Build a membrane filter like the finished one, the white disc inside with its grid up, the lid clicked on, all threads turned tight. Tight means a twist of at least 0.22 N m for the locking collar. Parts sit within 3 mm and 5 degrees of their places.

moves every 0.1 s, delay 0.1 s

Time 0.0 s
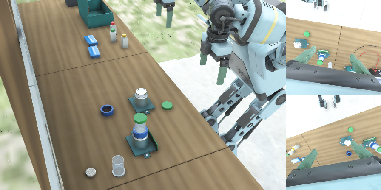C539 R522646558500600500530500405110e535617630 L556649460500600501530501405110e629616457

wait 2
L501499499
L502499498500499501500
L504498496
L505498494499498502500
L506497492499497502500e510500500
L508496492500497503500e512499500
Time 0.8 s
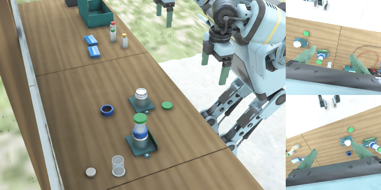C539 R522646558500600500530500405110e535617630 L557648458498600500532501405110e632617456

L510495491500497504500e514501499
L511496489500496504500e516502498
L512496487499496504500e516503498
L513496487499496504500e518504498
L514497486500495505500e519506497
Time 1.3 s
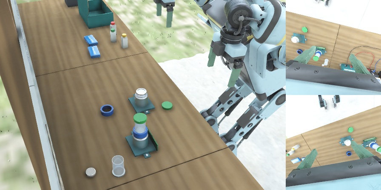C539 R522646558500600500530500405110e535617630 L563646453491600499539503408110e641618455

L515497486500495506500e521507497
L516498486501495506500e522509497
L516499486501495506500e521510497
L515500485501495506500e521512497
L515501486501495507500e522514496
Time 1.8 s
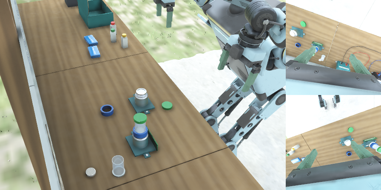C539 R522646558500600500530500405110e535617630 L571645445480598499546509412110e653623453

L515502487501495507500e522516496
L514504488502496507500e520517496
L512506488502496507500e519520495
L510506490502497508500e517521495
L508507492503498508500e516523495
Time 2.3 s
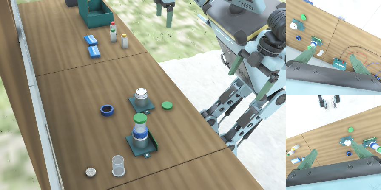C539 R522646558500600500530500405110e535617630 L578647438467594501551518416110e663633451

L506508493503498508500e513524494
L503508495503499508500e510524494
L499509497503500508500e508525494
L496509500503501508500
L493508502503501508500
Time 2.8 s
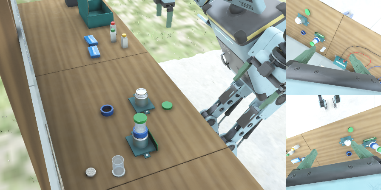C539 R522646558500600500530500405110e535617630 L579651436453588506549531419110e668647447

L490509504503502507500
L487510507504503506500e494524492
L484512511504504505500e490525491
L480514514505504504500e485525490
L478517517506505502500e481521490
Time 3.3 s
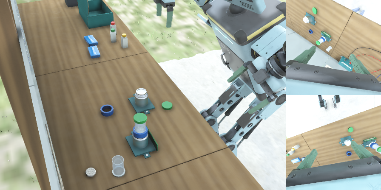C539 R522646558500600500530500405110e535617630 L573657440443581514540542419110e664659443

L476519521506506499500
L476520524506506497500
Re500500500 L476520527506507495500e472511492
L477519529505507494500e470508493
Re500500501 L476518532504508493500e468503494
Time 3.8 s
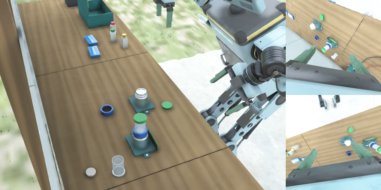C539 R522646558500600500530500405110e535617630 L561666452449581529534550420110e650667439

L478517532502508492500e469501495
Re500500500 L482513531501507492500e471497497
L484513531500507492500e472494498
L486511529498506492500e473492499
Re501499501 L488510527496506493500e475489501
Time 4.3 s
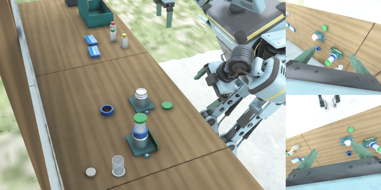C539 R522646558500600500530500405110e535616630 L551674469466587536530546416110e634665438

Re501501500 L490509525495505493500e477487502
L493507523495504493500e477485504
L494506520494504493500e480484504
L496507517494503493500e481483505
L497506515493503493500e484483505
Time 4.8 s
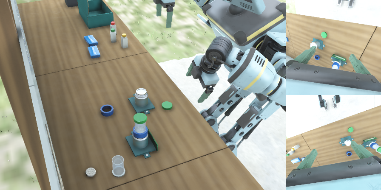C539 R522646558500600500530500405110e535616630 L547679482481594529528533410110e622657440

L498505513493502494500e485482506
L499504510493501495500e488483506
L500503508493501495500e490483506
L501504506493501495500e490483507
L501502504493500496500e493484506
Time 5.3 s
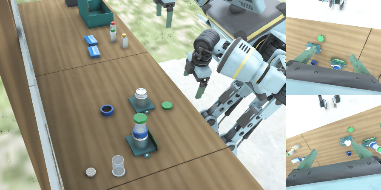C539 R522646558500600500530500405110e535616630 L546681487492598516528518406110e616647443

L501502502493499496500e493486506
L501501501494499497500
L501502501495500497500e496489505
L501501501495500498500
L501500500496499498500e498490504
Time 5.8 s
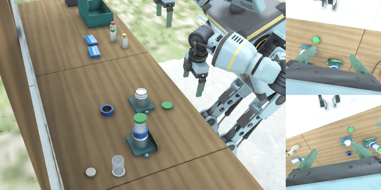C539 R522646558500600500530500405110e535616630 L547682488498600505529505404110e613641446

L501500500497499498500
L501500500498500499500
L501501500498500500500
hold
hold
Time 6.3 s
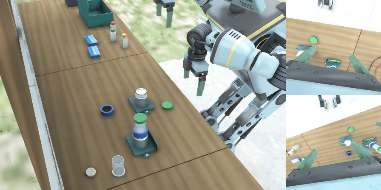C539 R522646558500600500530500405110e535616630 L547683488500600500530500405110e612639447

hold
B502501500
B511504500
L499500499 B523508500
B536513500
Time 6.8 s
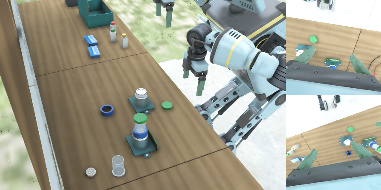C539 R520646556499600500530500405110e531616628 L545682486499600500530500405110e609639444

B547517501
B555519501
B559520501
B559521500
B557521500
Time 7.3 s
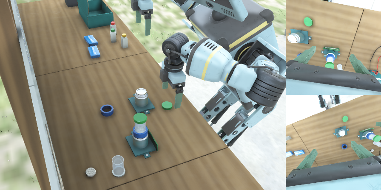C539 R494646537500600500531500405110e507616609 L519683467500600500530500405110e585639426

B552519500
B544516501
B533512501
L502499502500500500500 B521507500
L503498502 B509503500
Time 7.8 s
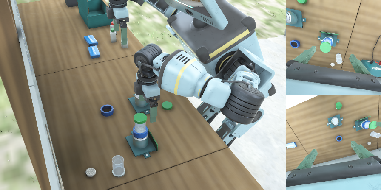C539 R476647522500600500531500405110e489616595 L501683452500600500530500405110e567639412

hold
hold
hold
hold
hold
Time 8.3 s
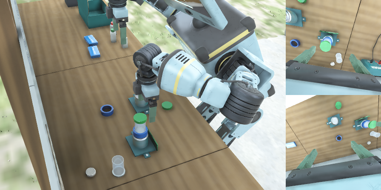C539 R476646522500600500531500405110e489616595 L501682453500600500530500405110e567639412

hold
hold
R494507511 L491507495500500500460
R487516523 L481515489500500500460
R478526536 L469524483500500500460
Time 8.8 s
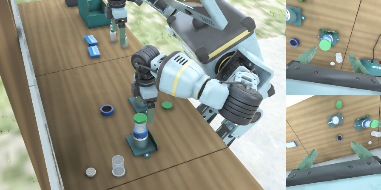C539 R474649527500600500531500405110e486618600 L498685450500600500530500405090e564640412

R474531544e486517544 L461529478500500500473
R472534548e488520547 L458532475
R473534548e491522546 L458532475
R473534548e494523543 L458533474
R474531546e498522541 L457533474
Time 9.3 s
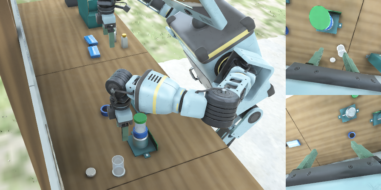C539 R460667552500600500531500405110e481629624 L476702438500600501530500405063e550647416

R479526537 L457534475
R485518526 L458533475
R492509513 L461533477e464519523
L465532479499500500500
L475529485
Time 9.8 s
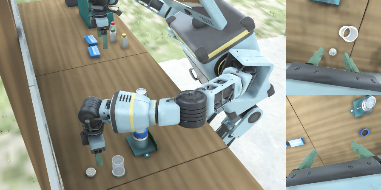C539 R453675564500600500531500405110e481635634 L455720426501600500530500405063e531658428

L486526492
L494517496
hold
hold
L499500500
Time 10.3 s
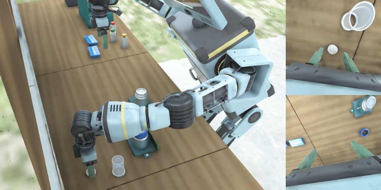C539 R453675564500600500531500405110e481635634 L451727424500600500530500405063e527663432

hold
hold
hold
L500507501
L499515502
L499517502
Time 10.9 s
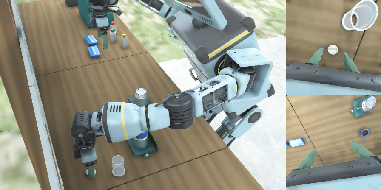C539 R453675564500600500531500405110e481635634 L451730425500600500530500405063e527665432

L499512501
L499506500
L500502500
hold
hold
L500500500500500500470
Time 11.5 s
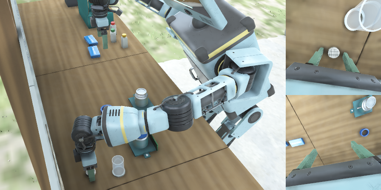C539 R453675564500600500531500405110e481635634 L450734425500600500530500405063e526667432

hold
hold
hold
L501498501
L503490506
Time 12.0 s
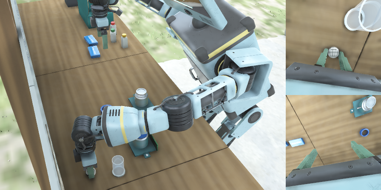C539 R453675564500600500531500405110e481635634 L450734425500600500530500405036e527667432

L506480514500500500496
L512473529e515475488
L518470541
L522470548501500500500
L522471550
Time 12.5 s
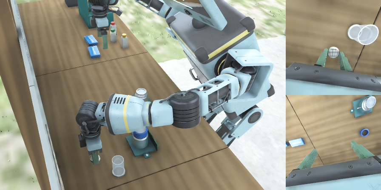C539 R453675564500600500531500405110e481635634 L457721439500600499530499405036e534655426

L523474551
L523478552e506480501
L524484554
L525489556
L525494557
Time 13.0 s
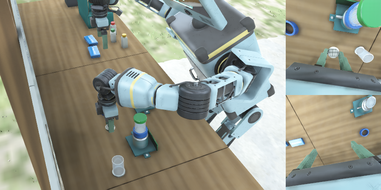C539 R453675564500600500531500405110e481635634 L470710466500600500530500405035e536646427

L524498556e491489513
L524500557
L525500556
L525500556
L525500556e483488527
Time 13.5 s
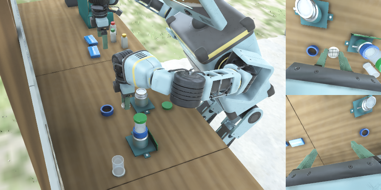C539 R453675564500600500531500405110e481635634 L484709496500600500531500405035e529642436

L524501556
L523502553
L518506540
L511507525
L505506511
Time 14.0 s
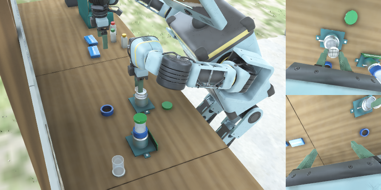C539 R453675564500600500531500405110e481635634 L496710521500600499530499405035e521638451

hold
L500500500
hold
L500500500500500501500
hold
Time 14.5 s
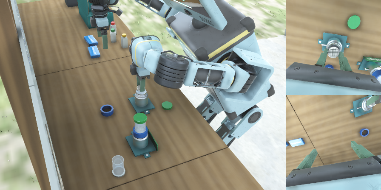C539 R453675564500600500531500405110e481635634 L497711523500600500530500405035e521639451

hold
hold
L501504499502500493500
L503508498504501488500
L502509498504501489500
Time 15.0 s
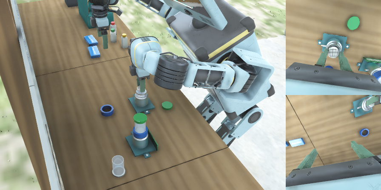C539 R453675564500600500531500405110e481635634 L498713522509600503530500405035e520642450

L500506499502500494500
L499503500
L497502499500500501500
L497501499499500504500
L499502500497500508500
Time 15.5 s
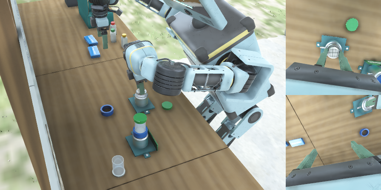C539 R453675564500600500531500405110e481635634 L497715522512599504530500405035e520644449

L499502500496500510500e503486504
L500502500497500509500
hold
L500501500500500502500
hold
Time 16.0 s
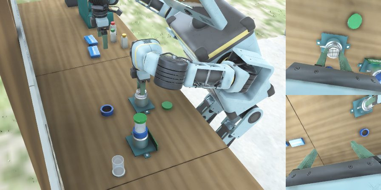C539 R453675564500600500531500405110e481635634 L497715522500600500530500405035e521640451

hold
L500501500500500500534
hold
L500501500
hold
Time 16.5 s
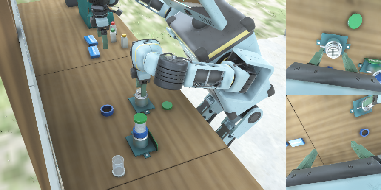C539 R453675564500600500531500405110e481635634 L497716522500600500530500405069e521640451

L500498500
L500486500
L500473498
L498460488
L495456475e521482481
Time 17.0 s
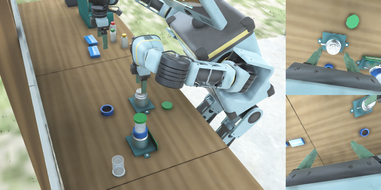C539 R453675564500600500531500405110e481635634 L497705520500600500530500405069e524636448

L492464459e526488471
L490478446e527499465
L489488440e527506464
R500501500 L488492439e526510467
L488493439e526509471
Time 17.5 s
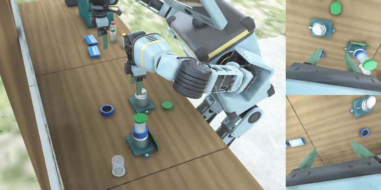C539 R453675564500600500531500405110e481635634 L491693493500600501530501405069e538635430

L488494439
L488496439499500500500
L488500439
L488506439e517511485
L489513441
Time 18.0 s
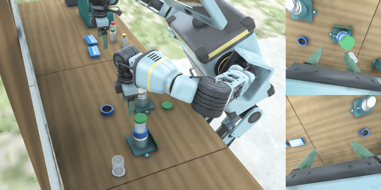C539 R453675564500600500531500405110e481635634 L484693460500600501530501404069e549642419

L489521443499499500500
L489527446
L489532448e504515493
L490532451
L493527463
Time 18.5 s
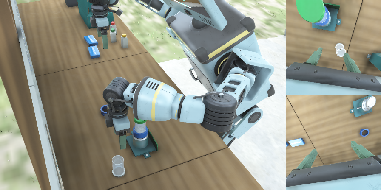C539 R453675564499600500531500405110e481635634 L477707432500600500530500405069e553650414

L496521477
L497511490
L499503497
hold
hold
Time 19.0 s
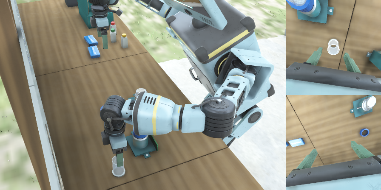C539 R453675564500600500531500405110e481635634 L476712425500600500530500405069e553654413

hold
L500508501
L501517501
L501523500
L500523500
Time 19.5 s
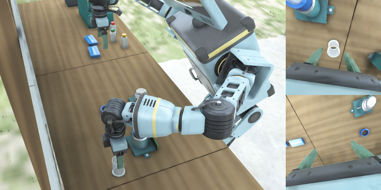C539 R453675564500600500531500405110e481635634 L476718426500600500530500405069e553656413

L500518500
L500512500
L500506500
hold
L500500500
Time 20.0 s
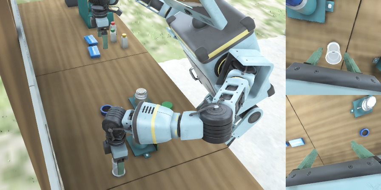C539 R453675564500600500531500405110e481635634 L476724426500600500530500405069e552659412

hold
L500500500500500500469
hold
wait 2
L500498500
L500486500
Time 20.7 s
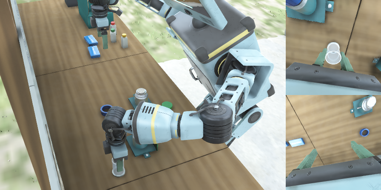C539 R453675564500600500531500405110e481635634 L476724426500600500530500405042e552659412

L500471500500500500496e501485502
L500454501e502479503
L501442503e500475505
L502438510
L504442519
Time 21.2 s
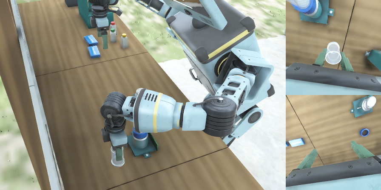C539 R453675564500600500531500405110e481635634 L476703426499600500530500405042e553648414

L507454535
L509466549e497480509
L511479557e495482510
L512488560e493486510
L512495562e489489511
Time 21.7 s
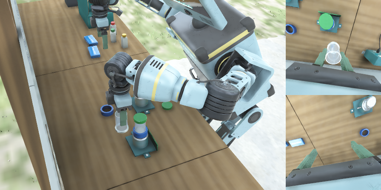C539 R453675564500600500531500405110e481636634 L481683449500600499530499405042e551638419

L512501563e486488514
L511507563
L511511562
L512513561
L512514561e476492525
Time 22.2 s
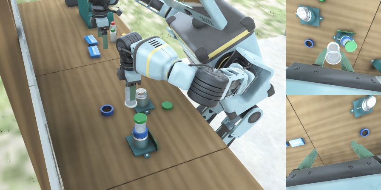C539 R453675564500600500531500405110e481635634 L489686482500600499531499405042e541634428

L511514561e475490530
L511514561e474492533
L511517560501501500500e473496536
L511519556e474499536
L508522538e480504527
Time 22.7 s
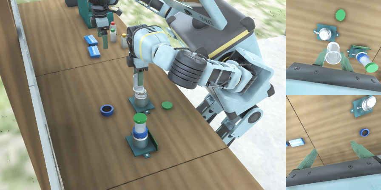C539 R453675564500600500531500405110e481635634 L496694514500600499530499405042e528630447

L504522520e488506514
L501515506
hold
hold
hold
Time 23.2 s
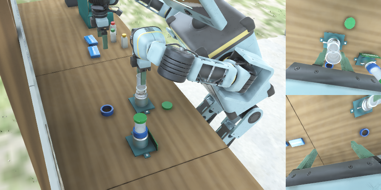C539 R453675564500600500531500405110e481635634 L498701522500600500530500405042e524632451

hold
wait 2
L500505500
L500509500
L500509499
L499506499
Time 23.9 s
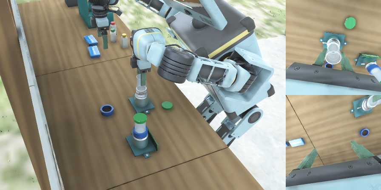C539 R453675564500600500531500405110e481635634 L498704522500600500530500405042e524633451

L500505500
L500504500
L500502500
L500501500
hold
hold
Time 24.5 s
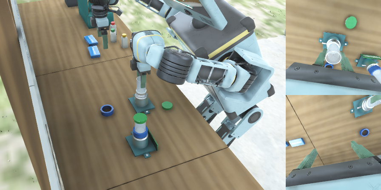C539 R453675564500600500531500405110e481635634 L498705522500600500530500405042e523634451

L500501500500500500540
hold
hold
hold
hold
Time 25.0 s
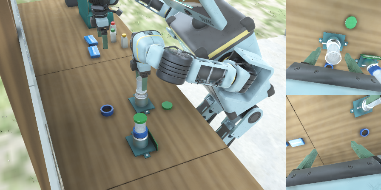C539 R453675564500600500531500405110e481635634 L498706522500600500530500405082e523634451

hold
L500493500500497500500
L500482500500492500500
L498468499500487500500
L494456498500485500500e512478502
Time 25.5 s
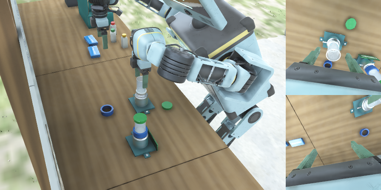C539 R453675564500600500531500405110e481635634 L497698522500600500540500408082e525631451

L483465493500483500500e509483503
L468495488500482500500e499500502
L459524484500481500500e489515503
L458537484500480500500e486521503
L460541485500480500500e484523506
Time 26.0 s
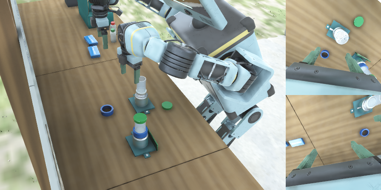C539 R453675564500600500531500405110e481635634 L481698516500600500568500427082e524632453

L462542485500480500500e485524506
L462542485500481501500e485526507
L462543485500483501500e485529508
L469538488500484501500e487525509
L479529492500486501500e491519507
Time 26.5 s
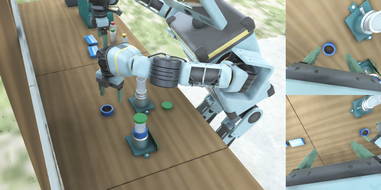C539 R453675564500600500531500405110e481635634 L462720509501600500589499454082e516646457

L489518496500490501500e495510505
L496508499
hold
L500500500500500500500
hold
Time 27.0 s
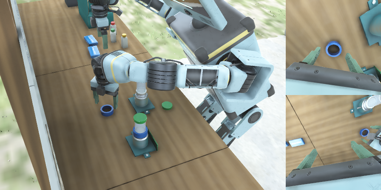C539 R453675564500600500531500405110e481635634 L459724508500600500593500462082e514648458

hold
hold
L501510500
L501520499
L500523499
L500517500
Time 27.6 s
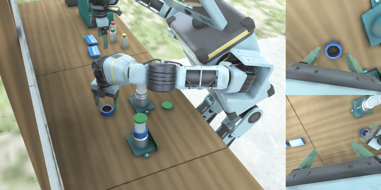C539 R453675564500600500531500405110e481636634 L459730508500600500593500462082e514652458

L500509500
L500503500
hold
hold
L500500500500500500470
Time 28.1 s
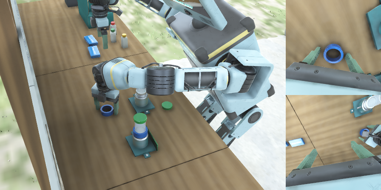C539 R453675564500600500531500405110e481635634 L459733508500600500593500462082e513653458

hold
hold
hold
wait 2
L501497500500500500494
L503486501
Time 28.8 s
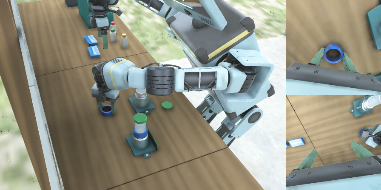C539 R453675564500600500531500405110e481636634 L459733508500600500593500462056e513653458

L506471502e505481498
L512455505e510470496
L519445508e514464495
L523441509
L526443510
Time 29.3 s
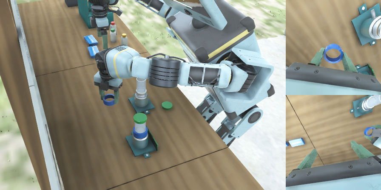C539 R453675564500600500531500405110e481635634 L465712510500600500593500462056e519638456

L534450514
L543460517e519471495
L552477521e519473496
L554492522e513485495
L543504517e503500494
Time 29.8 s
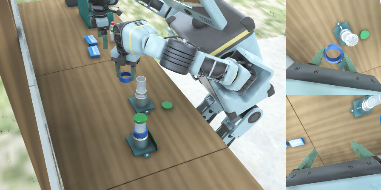C539 R453675564500600500531500405110e481635634 L487692518500600500593500462056e528624453

L528509511e499505495
L513507505
hold
hold
hold
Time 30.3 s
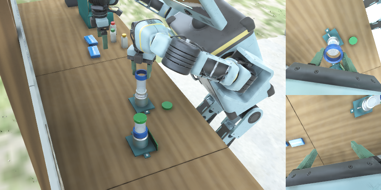C539 R453675564500600500531500405110e481635634 L498694522500600500593500462056e528626452

hold
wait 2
L500508500
L499515500
L499517500
L499514500
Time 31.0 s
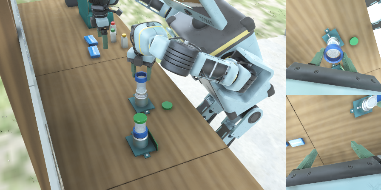C539 R453675564500600500531500405110e481635634 L498699522500600500593500462056e526628452

L500511500
L500508500
hold
hold
hold
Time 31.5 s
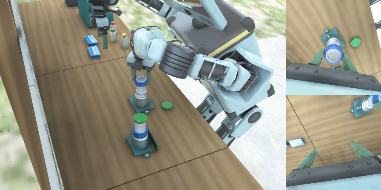C539 R453675564500600500531500405110e481635634 L498702522500600500593500462056e525629452

L500512500
L500525500
L500528500
L500524500e494509502
L500518500e496505502
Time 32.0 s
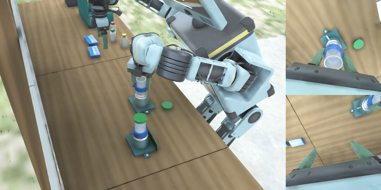C539 R453675564500600500531500405110e481635634 L498713522500600500593499462056e522634453

L500513500
L500507500
hold
hold
L500501500500515500500
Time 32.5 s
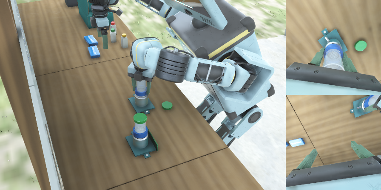C539 R453675564500600500531500405110e481635634 L498716522500600500593500462056e522635453

L500501500500531500500
L500501500500546500500e498510495
L500501500500556500500
L500501500499560500500
L499501500499561500500e497512496
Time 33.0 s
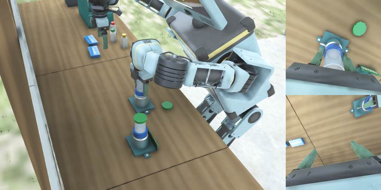C539 R453675564500600500531500405110e481635634 L498716522500600500534500406056e520641451

L499501500499561500500
L499501500499561500500e497511498
L500501500499562500500
L500501500499562501500e498508499
L500501500499562501500
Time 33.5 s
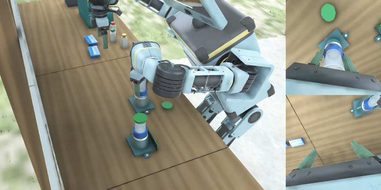C539 R453675564500600500531500405110e481635634 L498716522501600501430501428056e519647449

L500501500498561501500
L500501500498561501500e497510501
L500501500499562501500
L500501500499562501500e499507498
L500501500499561501500
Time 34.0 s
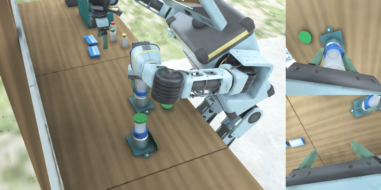C539 R453675564500600500531500405110e481635634 L498716522501600500405501531056e518652448

L500501500499561501500e499506499
L500501500500561501500
L500501500500561501500e499505499
L500501500500561500500
L500501500499561500500
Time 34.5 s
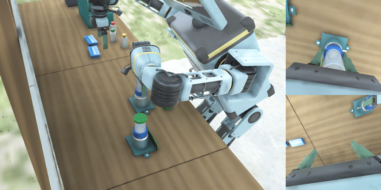C539 R453675564500600500531500405110e481636634 L498716522500600500487500599056e518655447

L500501500499561500500e499507499
L500501499499561500500
L500501499499557500500e500503499
L500501499499536500500
hold
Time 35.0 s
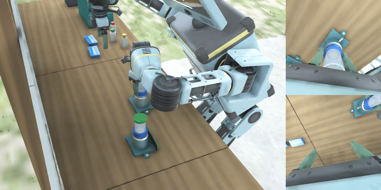C539 R453675564499600500531500405110e481635634 L498716522500600501575499566056e517658447

L500501499499502501500
hold
hold
L500500500500500500500
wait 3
L500501500499485500510
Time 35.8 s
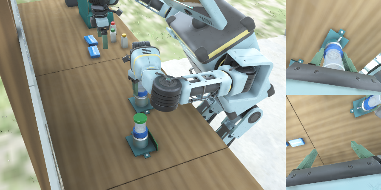C539 R453675564500600500531500405110e481635634 L498716522500600501576499565056e517658447

L500501500499469500500
L500501500500455501500e501495499
L500500500500446501500
L500500500501441500500e501491501
L500500500501440500500
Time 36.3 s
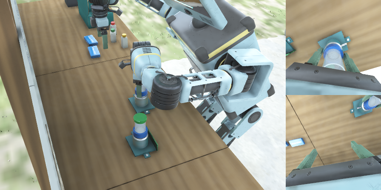C539 R453675564500600500531500405110e481635634 L498717522500600500504500600066e518656448

L500500500501441500500
L500500500501441500500e501493502
L500500500500441500500
L500499500500441500500
L500500500501440500500e501492502
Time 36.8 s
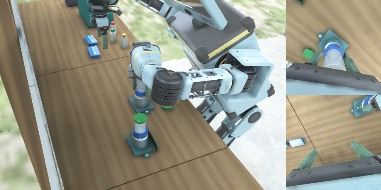C539 R453675564500600500531500405110e481635634 L498717522500600500413500550066e518653448

L500500500501440500500
L501500500501441500500e501492503
L501501500501441500500
L500500500501441500500e502490502
L500499500501441500500
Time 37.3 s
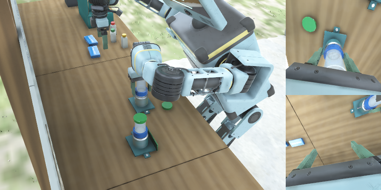C539 R453675564500600500531500405110e481636634 L498717522500600500416500445066e519648449

L500500500501440500500e502489503
L500500500501440500500
L500500500501441500500e502489504
L500500500501441500500
L500499500501441500500e502488505
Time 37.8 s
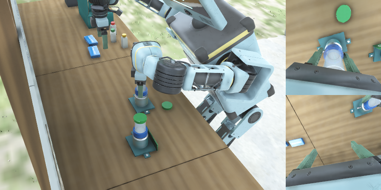C539 R453675564500600500531500405110e481635634 L498717522499600500510500401066e520642450

L500500500501445499500
L500500500500465500500
L500501500500487500500
hold
hold
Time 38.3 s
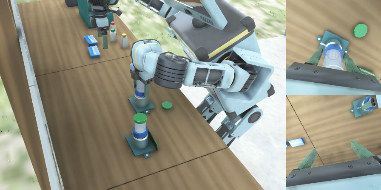C539 R453675564500600500531500405110e481635634 L498717522500600500559500419066e520640451

L500500500500514500486
L500500500500531500500e499504500
L500500500499546500500
L500500500499555500500
L500500500499559500500e498511495
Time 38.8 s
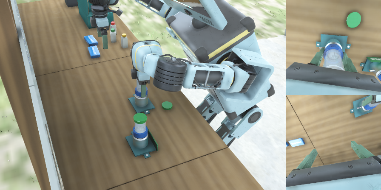C539 R453675564500600500531500405110e481635634 L498717522500600500502500400056e520643450

L500500500499561500493
L500500500499561500504
L500500500499561500500e498509499
L500500500498561500500
L500500500498561501500e498507500
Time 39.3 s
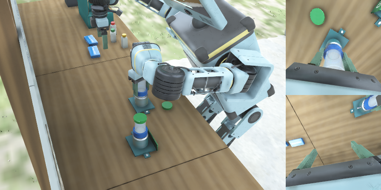C539 R453675564500600500531500405110e481635634 L498717522501600501411501455056e519649448

L500500501499561501500
L500500501499561501500e498506501
L500500501499561501500
L500500501499561501500
L500500500500561501500e500505499
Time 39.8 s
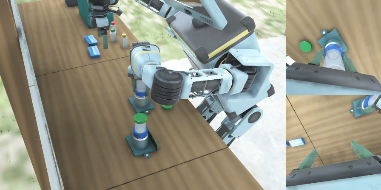C539 R453675564500600500531500405110e481635634 L498717522501600500420501560056e518654448

L500500500500561501500
L500500500500561501500
L500500500500561500500e499507500
L501500500499560500500
L501500500499558500500
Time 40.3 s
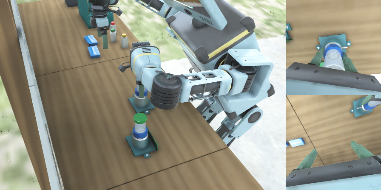C539 R453675564500600500531500405110e481635634 L498717522500600500519500598056e517657447

L501500500499558500500e499504501
L501500500499557500500
L500500500499539500500
L500500499499516500500
hold
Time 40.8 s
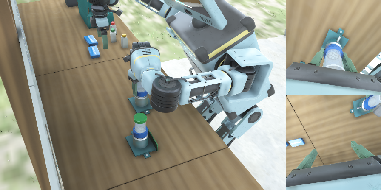C539 R453675564500600500531500405110e481635634 L498717522501600501582499557056e517659447

hold
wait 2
L500500499499485501510
L500500499499469501500e500495501
L500500500500456500500
L501500501501448500500e501493500
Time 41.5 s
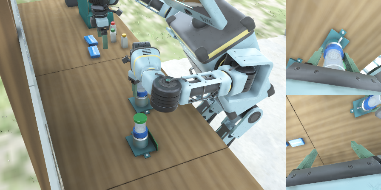C539 R453675564500600500531500405110e481635634 L498717522500600500562500578066e517658447

L500500500500443500500
L500500500500442500500
L500500500501441500500e500492502
L500500500501440500500
L500500500501439500500
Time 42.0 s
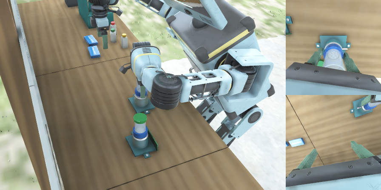C539 R453675564500600500531500405110e481636634 L498717522500600500463500593066e518655447

L500500500500439500500e501492501
L500500500500439500500
L500500501501439500500e501490503
L500500501501440500500
L500499500501440500500
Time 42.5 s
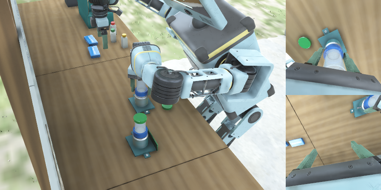C539 R453675564500600500531500405110e481635634 L498717522500600500400500506066e518650448

L500500500501439500500e501492503
L500500500501439500500
L500500500501439500500e502490502
L500500500501439500500
L500500500501439500500e502488504
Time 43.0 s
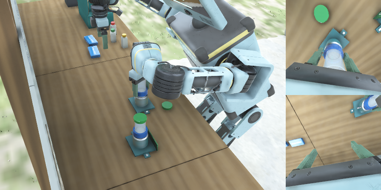C539 R453675564500600500531500405110e481635634 L498717522500600500451500413066e519646449

L500500500501440499500
L500499500501440500500e502489504
L500500500500441500500
L500500500500459500500e502490504
L500500500500483500500
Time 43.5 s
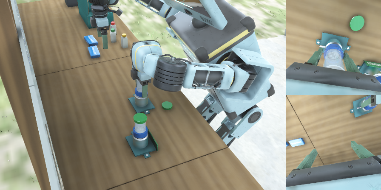C539 R453675564500600500531500405110e481635634 L498717522500600500553500415066e520640451

hold
L500500500501500500500
hold
L500500500500501500486
L500500500499512500500
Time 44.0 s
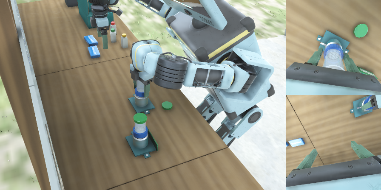C539 R453675564500600500531500405110e481635634 L498717522500600500559500419066e520640451

L500500500499526500500
L500500500500542500500
L500500500499554500500e498509497
L500500500499559500494
L500500500499560500500e498509498
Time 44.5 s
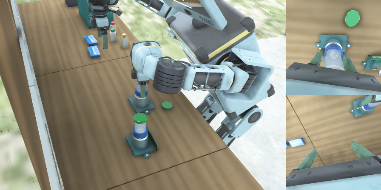C539 R453675564500600500531500405110e481635634 L498717522499600500495500400056e519645449

L500500500499561500500
L500500500498561500500
L500500500498561500500e498508499
L500500500498561501500
L500500500498561501500e498507500
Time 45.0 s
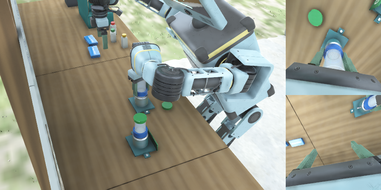C539 R453675564500600500531500405110e481636634 L498717522501600501408501461056e518650448

L500500500499561501500
L500500500499561501500e499506499
L500500500499561501500
L500500500499561501500e499505499
L500500500500561501500
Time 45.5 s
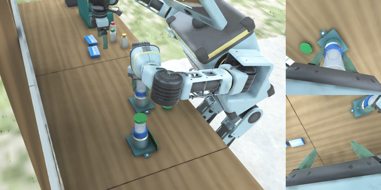C539 R453675564500600500531500405110e481635634 L498717522500600500425500566056e518654448

L500500500500560500500e500505498
L500500500499559500500
L500500500499558500500
L500500500499558500500e499506500
L500500500499558500500
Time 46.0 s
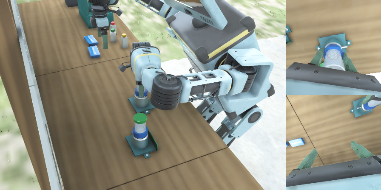C539 R453675564500600500531500405110e481635634 L498717522500600501524499597056e517658447

L500500500499558500500e499503501
L500500500499545500500
L500500500499522501500
L500500500499506501500
hold
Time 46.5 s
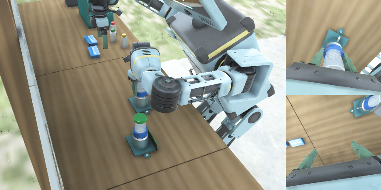C539 R453675564500600500531500405110e481635634 L498717522501600501582499557056e517660447

hold
L500500500499486501510
L500500500499470501500e500495501
L500500500500456501500
L500500500500447500500e501492500
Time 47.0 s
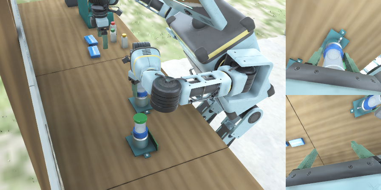C539 R453675564500600500531500405110e481635634 L498717522500600500563500578066e517658447

L500501499500443500500
L500500500500443500500
L500500500501443500500e501493500
L500499500501443500500
L500500500501443500500
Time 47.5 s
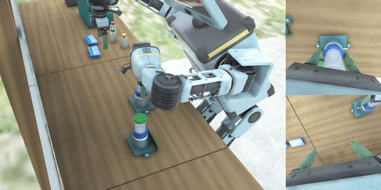C539 R453675564500600500531500405110e481635634 L498717522500600500465500594066e518655447

L500500500500443500500e501495500
L500500500500443500500
L500500500500443500500e501492501
L500500500501443500500
L500500500501443500500e502490501
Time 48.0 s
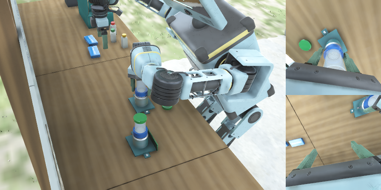C539 R453675564500600500531500405110e481635634 L498717522500600500401500516066e518652448

L500500500501443500500
L500499501500443500500
L500500501501443500500e501491503
L500501500501442500500
L500500499501443500500e502489503
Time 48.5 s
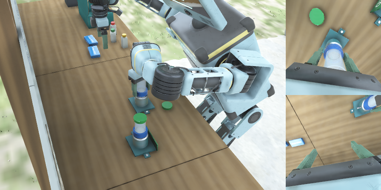C539 R453675564500600500531500405110e481635634 L498717522500600500437500422066e519647449

L500500500501443500500
L500499500501443500500
L501500500501443500500e502490504
L500500500500443500500
L500500500500447500500e502488505
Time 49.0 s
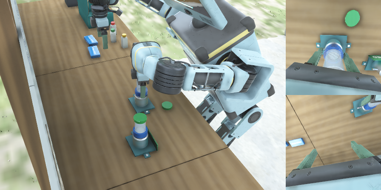C539 R453675564500600500531500405110e481635634 L498717522500600500537500407066e520641451

L500500500501466500500
L500500500501487500500
L500500500
hold
L500500500500503500485
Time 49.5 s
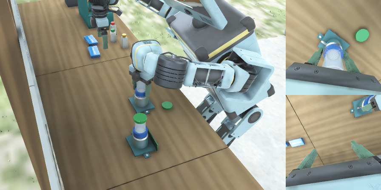C539 R453675564500600500531500405110e481635634 L498717522500600500571500430066e520640451

L500500500500515500500
L500500500499529500500
L500500500499544500500e498507499
L500500500499554500500
L500500500499558500492
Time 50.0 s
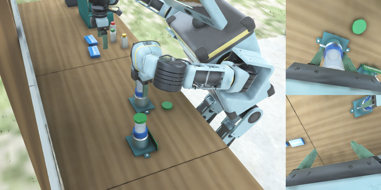C539 R453675564500600500531500405110e481635634 L498717522500600500529501404056e520643450

L500500500499559500500e498509498
L500500500498559500500
L500500500498559500500
L500500500498559501500e498508499
L500500500498559501500
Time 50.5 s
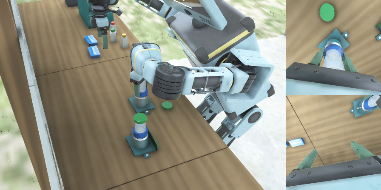C539 R453675564500600500531500405110e481635634 L498717522501600501429501430056e519649448

L500500500498559501500e498505501
L500500500499559501500
L500500500499559501500
L500500500499559501500e499506499
L500500500499559501500
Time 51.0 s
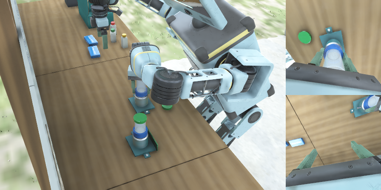C539 R453675564500600500531500405110e481635634 L498717522501600500405501530056e518653448

L500500500500559501500e499504499
L500500500500559501500
L500500500500559501500
L500500500500559500500e500505498
L500500500500556500500
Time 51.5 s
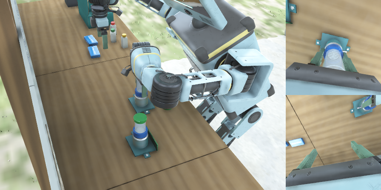C539 R453675564500600500531500405110e481635634 L498717522500600500483500598056e517657447

L500500500500541500500
L501500500499526500500
L501500500499518500500
L500500500499516500500
L500500500499516500500
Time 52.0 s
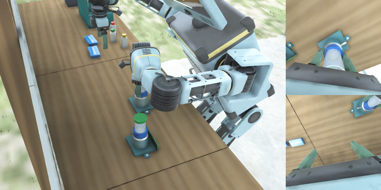C539 R453675564500600500531500405110e481635634 L498717522500600501542499591056e517659447

L500500500499517500500e500498500
L500500500500498500500
hold
hold
hold
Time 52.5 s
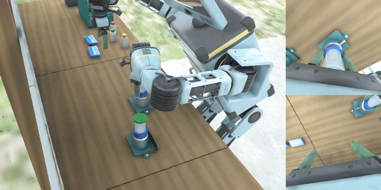C539 R453675564500600500531500405110e481635634 L498717522500600500549500587056e517658447

hold
L500500500500503500500
L500500500500507500500
hold
L500500500500504500500
hold
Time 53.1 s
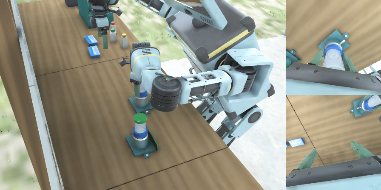C539 R453675564500600500531500405110e481635634 L498717522500600500552500585056e517659447

hold
L500500500500502500519
hold
hold
hold
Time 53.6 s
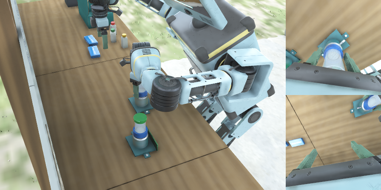C539 R453675564500600500531500405110e481635634 L498717522500600500554500584075e517659447

L500499500500499500500
L500494500500489500500
L500486500500479500500
L500476500500473500500
L500469500500469500500
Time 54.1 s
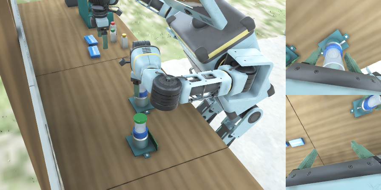C539 R453675564500600500531500405110e481635634 L498713522500600500536500593075e518655447

L500464500500466500500e505474502
L502461500500464500500e507470502
L505460500501462500500e509471501
L509462499501460500500e511473499
L518468497500458500500e514472496
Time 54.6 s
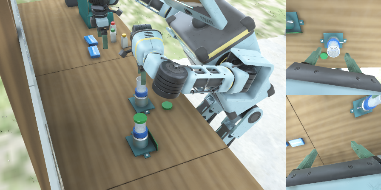C539 R453675564500600500531500405110e481636634 L499694522500600501471499596075e522641448

L527476496500457500500e517472494
L534490496500457500500e518477491
L536504495501456500500e518482489
L534517495501455500500e514488491
L529525496500455500500e510490495
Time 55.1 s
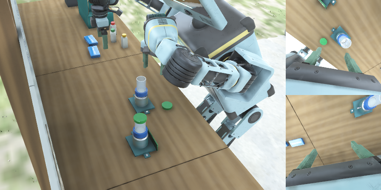C539 R453675564500600500531500405110e481635634 L515687520499600500411499546075e531629443

L523532497500456499500e505493500
L518534498501457499500e502495502
L514537498501458500500e498498504
L511538498501459500500e495500508
L508539499501460500500e492502510
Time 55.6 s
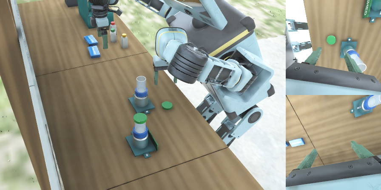C539 R453675564500600500531500405110e481635634 L525705518499600499405499468075e531627445

L505539500501462500500e489504512
L502536500500465500500
L500531500500467500500
L500524500501470500500
L500516500501474500500
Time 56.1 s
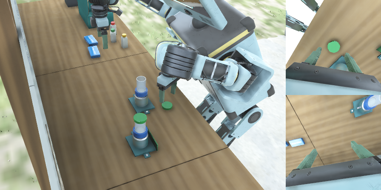C539 R453675564500600500531500405110e481635634 L527724517500600499444499417075e525631451

L500507500500485500500
L500502500500495500500
hold
hold
hold
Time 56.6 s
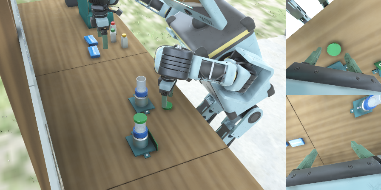C539 R453675564500600500531500405110e481635634 L527727517500600500461500408075e524632451

L501508499
L501515498e495505505
L501516498e494506505
L500512499
L500507500
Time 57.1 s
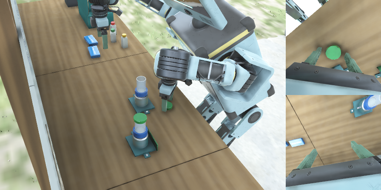C539 R453675564500600500531500405110e481635634 L528733517500600500461500408075e522635453

hold
hold
L500499500500500500469
hold
L500500500
hold
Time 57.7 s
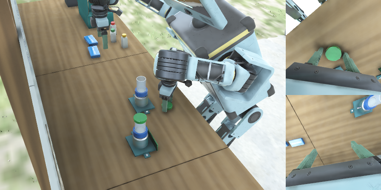C539 R453675564500600500531500405110e481635634 L528733517500600500461500408051e522635453

hold
hold
L499498500500500500493
L499488500500500500504
L498475500
L494460501
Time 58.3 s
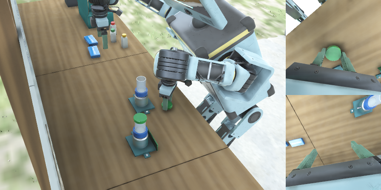C539 R453675564500600500531500405110e481635634 L527730517500600500461500408049e524632451

L489449502
L485444503e518489484
L482445503500500500500e513495486
L476448503e505502491
L468453504e499502499
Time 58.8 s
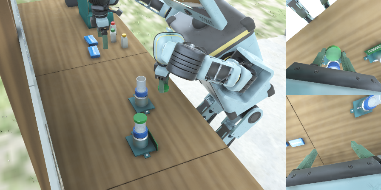C539 R453675564500600500531500405110e481635634 L520703518500600500461500408048e532626445

L458470506e492503509
L452486507
L460500506
L474507504
L488507501
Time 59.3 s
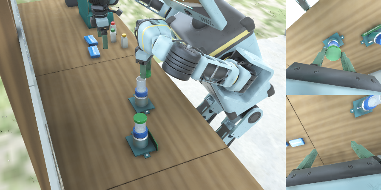C539 R453675564500600500531500405110e481635634 L500693522500600500461500408048e526630450

L496503500
hold
hold
hold
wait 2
L499504501497499493500
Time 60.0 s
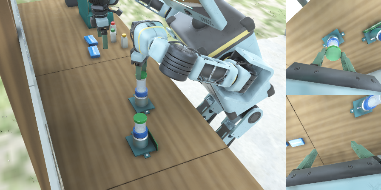C539 R453675564500600500531500405110e481635634 L498694522500600500461500408048e526630450

L498508501495499487500
L498508501496500489500
L500506500
L503503499
L504502499500500501500
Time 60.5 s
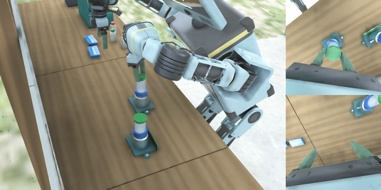C539 R453675564500600500531500405110e481635634 L498697522513599494461500408048e522633455

L502502499501500503500
L502503500502500504500
L501504500503500507500
L500505500504500509500e508495490
L500503500503500507500
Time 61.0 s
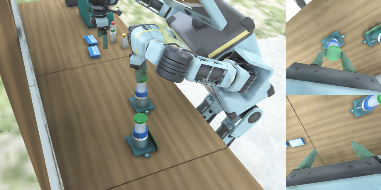C539 R453675564500600500531500405110e481635634 L498699522502600499461500408049e524632451

hold
hold
L501501500500500499510
L501501500500500500509
hold
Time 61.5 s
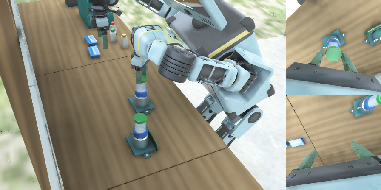C539 R453675564500600500531500405110e481635634 L498699522500600500461500408058e525632450

hold
L499499500
L499495500
L499490500
L499490498
L497493494
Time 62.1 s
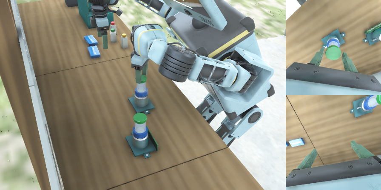C539 R453675564500600500531500405110e481635634 L498697522499600500461500408057e526631450

L494497486
L492500480
L494503483
L496504490
L499507496
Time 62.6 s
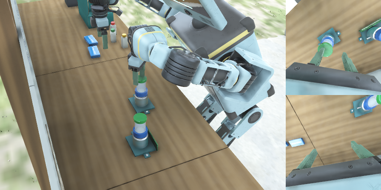C539 R453675564500600500531500405110e481635634 L495696515500600500461500408057e528633445

L500509499
L500511500
L500514500
L500515500
hold
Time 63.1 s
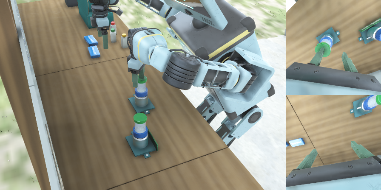C539 R453675564499600500531500405110e481635634 L495697514500600502461502408057e528634444

hold
hold
L500506500497500500509
L500497499e501492505
L504485500
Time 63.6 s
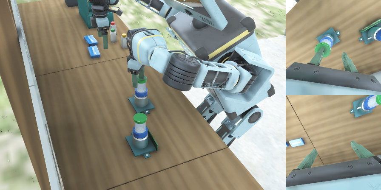C539 R453675564500600500531500405110e481636634 L494697514501600502461502408065e528634444

L508474493
L518471477
L528473461e536490467
L534477454e542499459
L535480454e539511459
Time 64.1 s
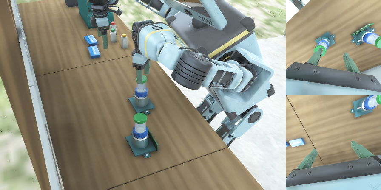C539 R453675564500600500531500405110e481635634 L503684502500600500461500408066e542629431

L528486463e532513468
L519491474
L510496487
hold
L500500500
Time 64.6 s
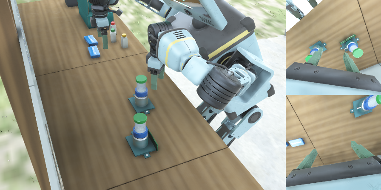C539 R453675564500600500531500405110e481635634 L514679488500600500461500408066e552633421

hold
hold
L500500500
hold
hold
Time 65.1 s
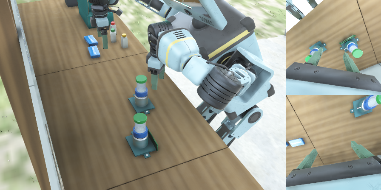C539 R453675564500600500531500405110e481635634 L514679488500600500461500408066e552633421

hold
hold
hold
hold
hold
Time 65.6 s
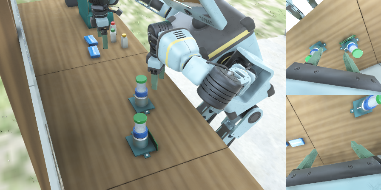C539 R453675564500600500531500405110e481635634 L514679488500600500461500408066e552633421

done
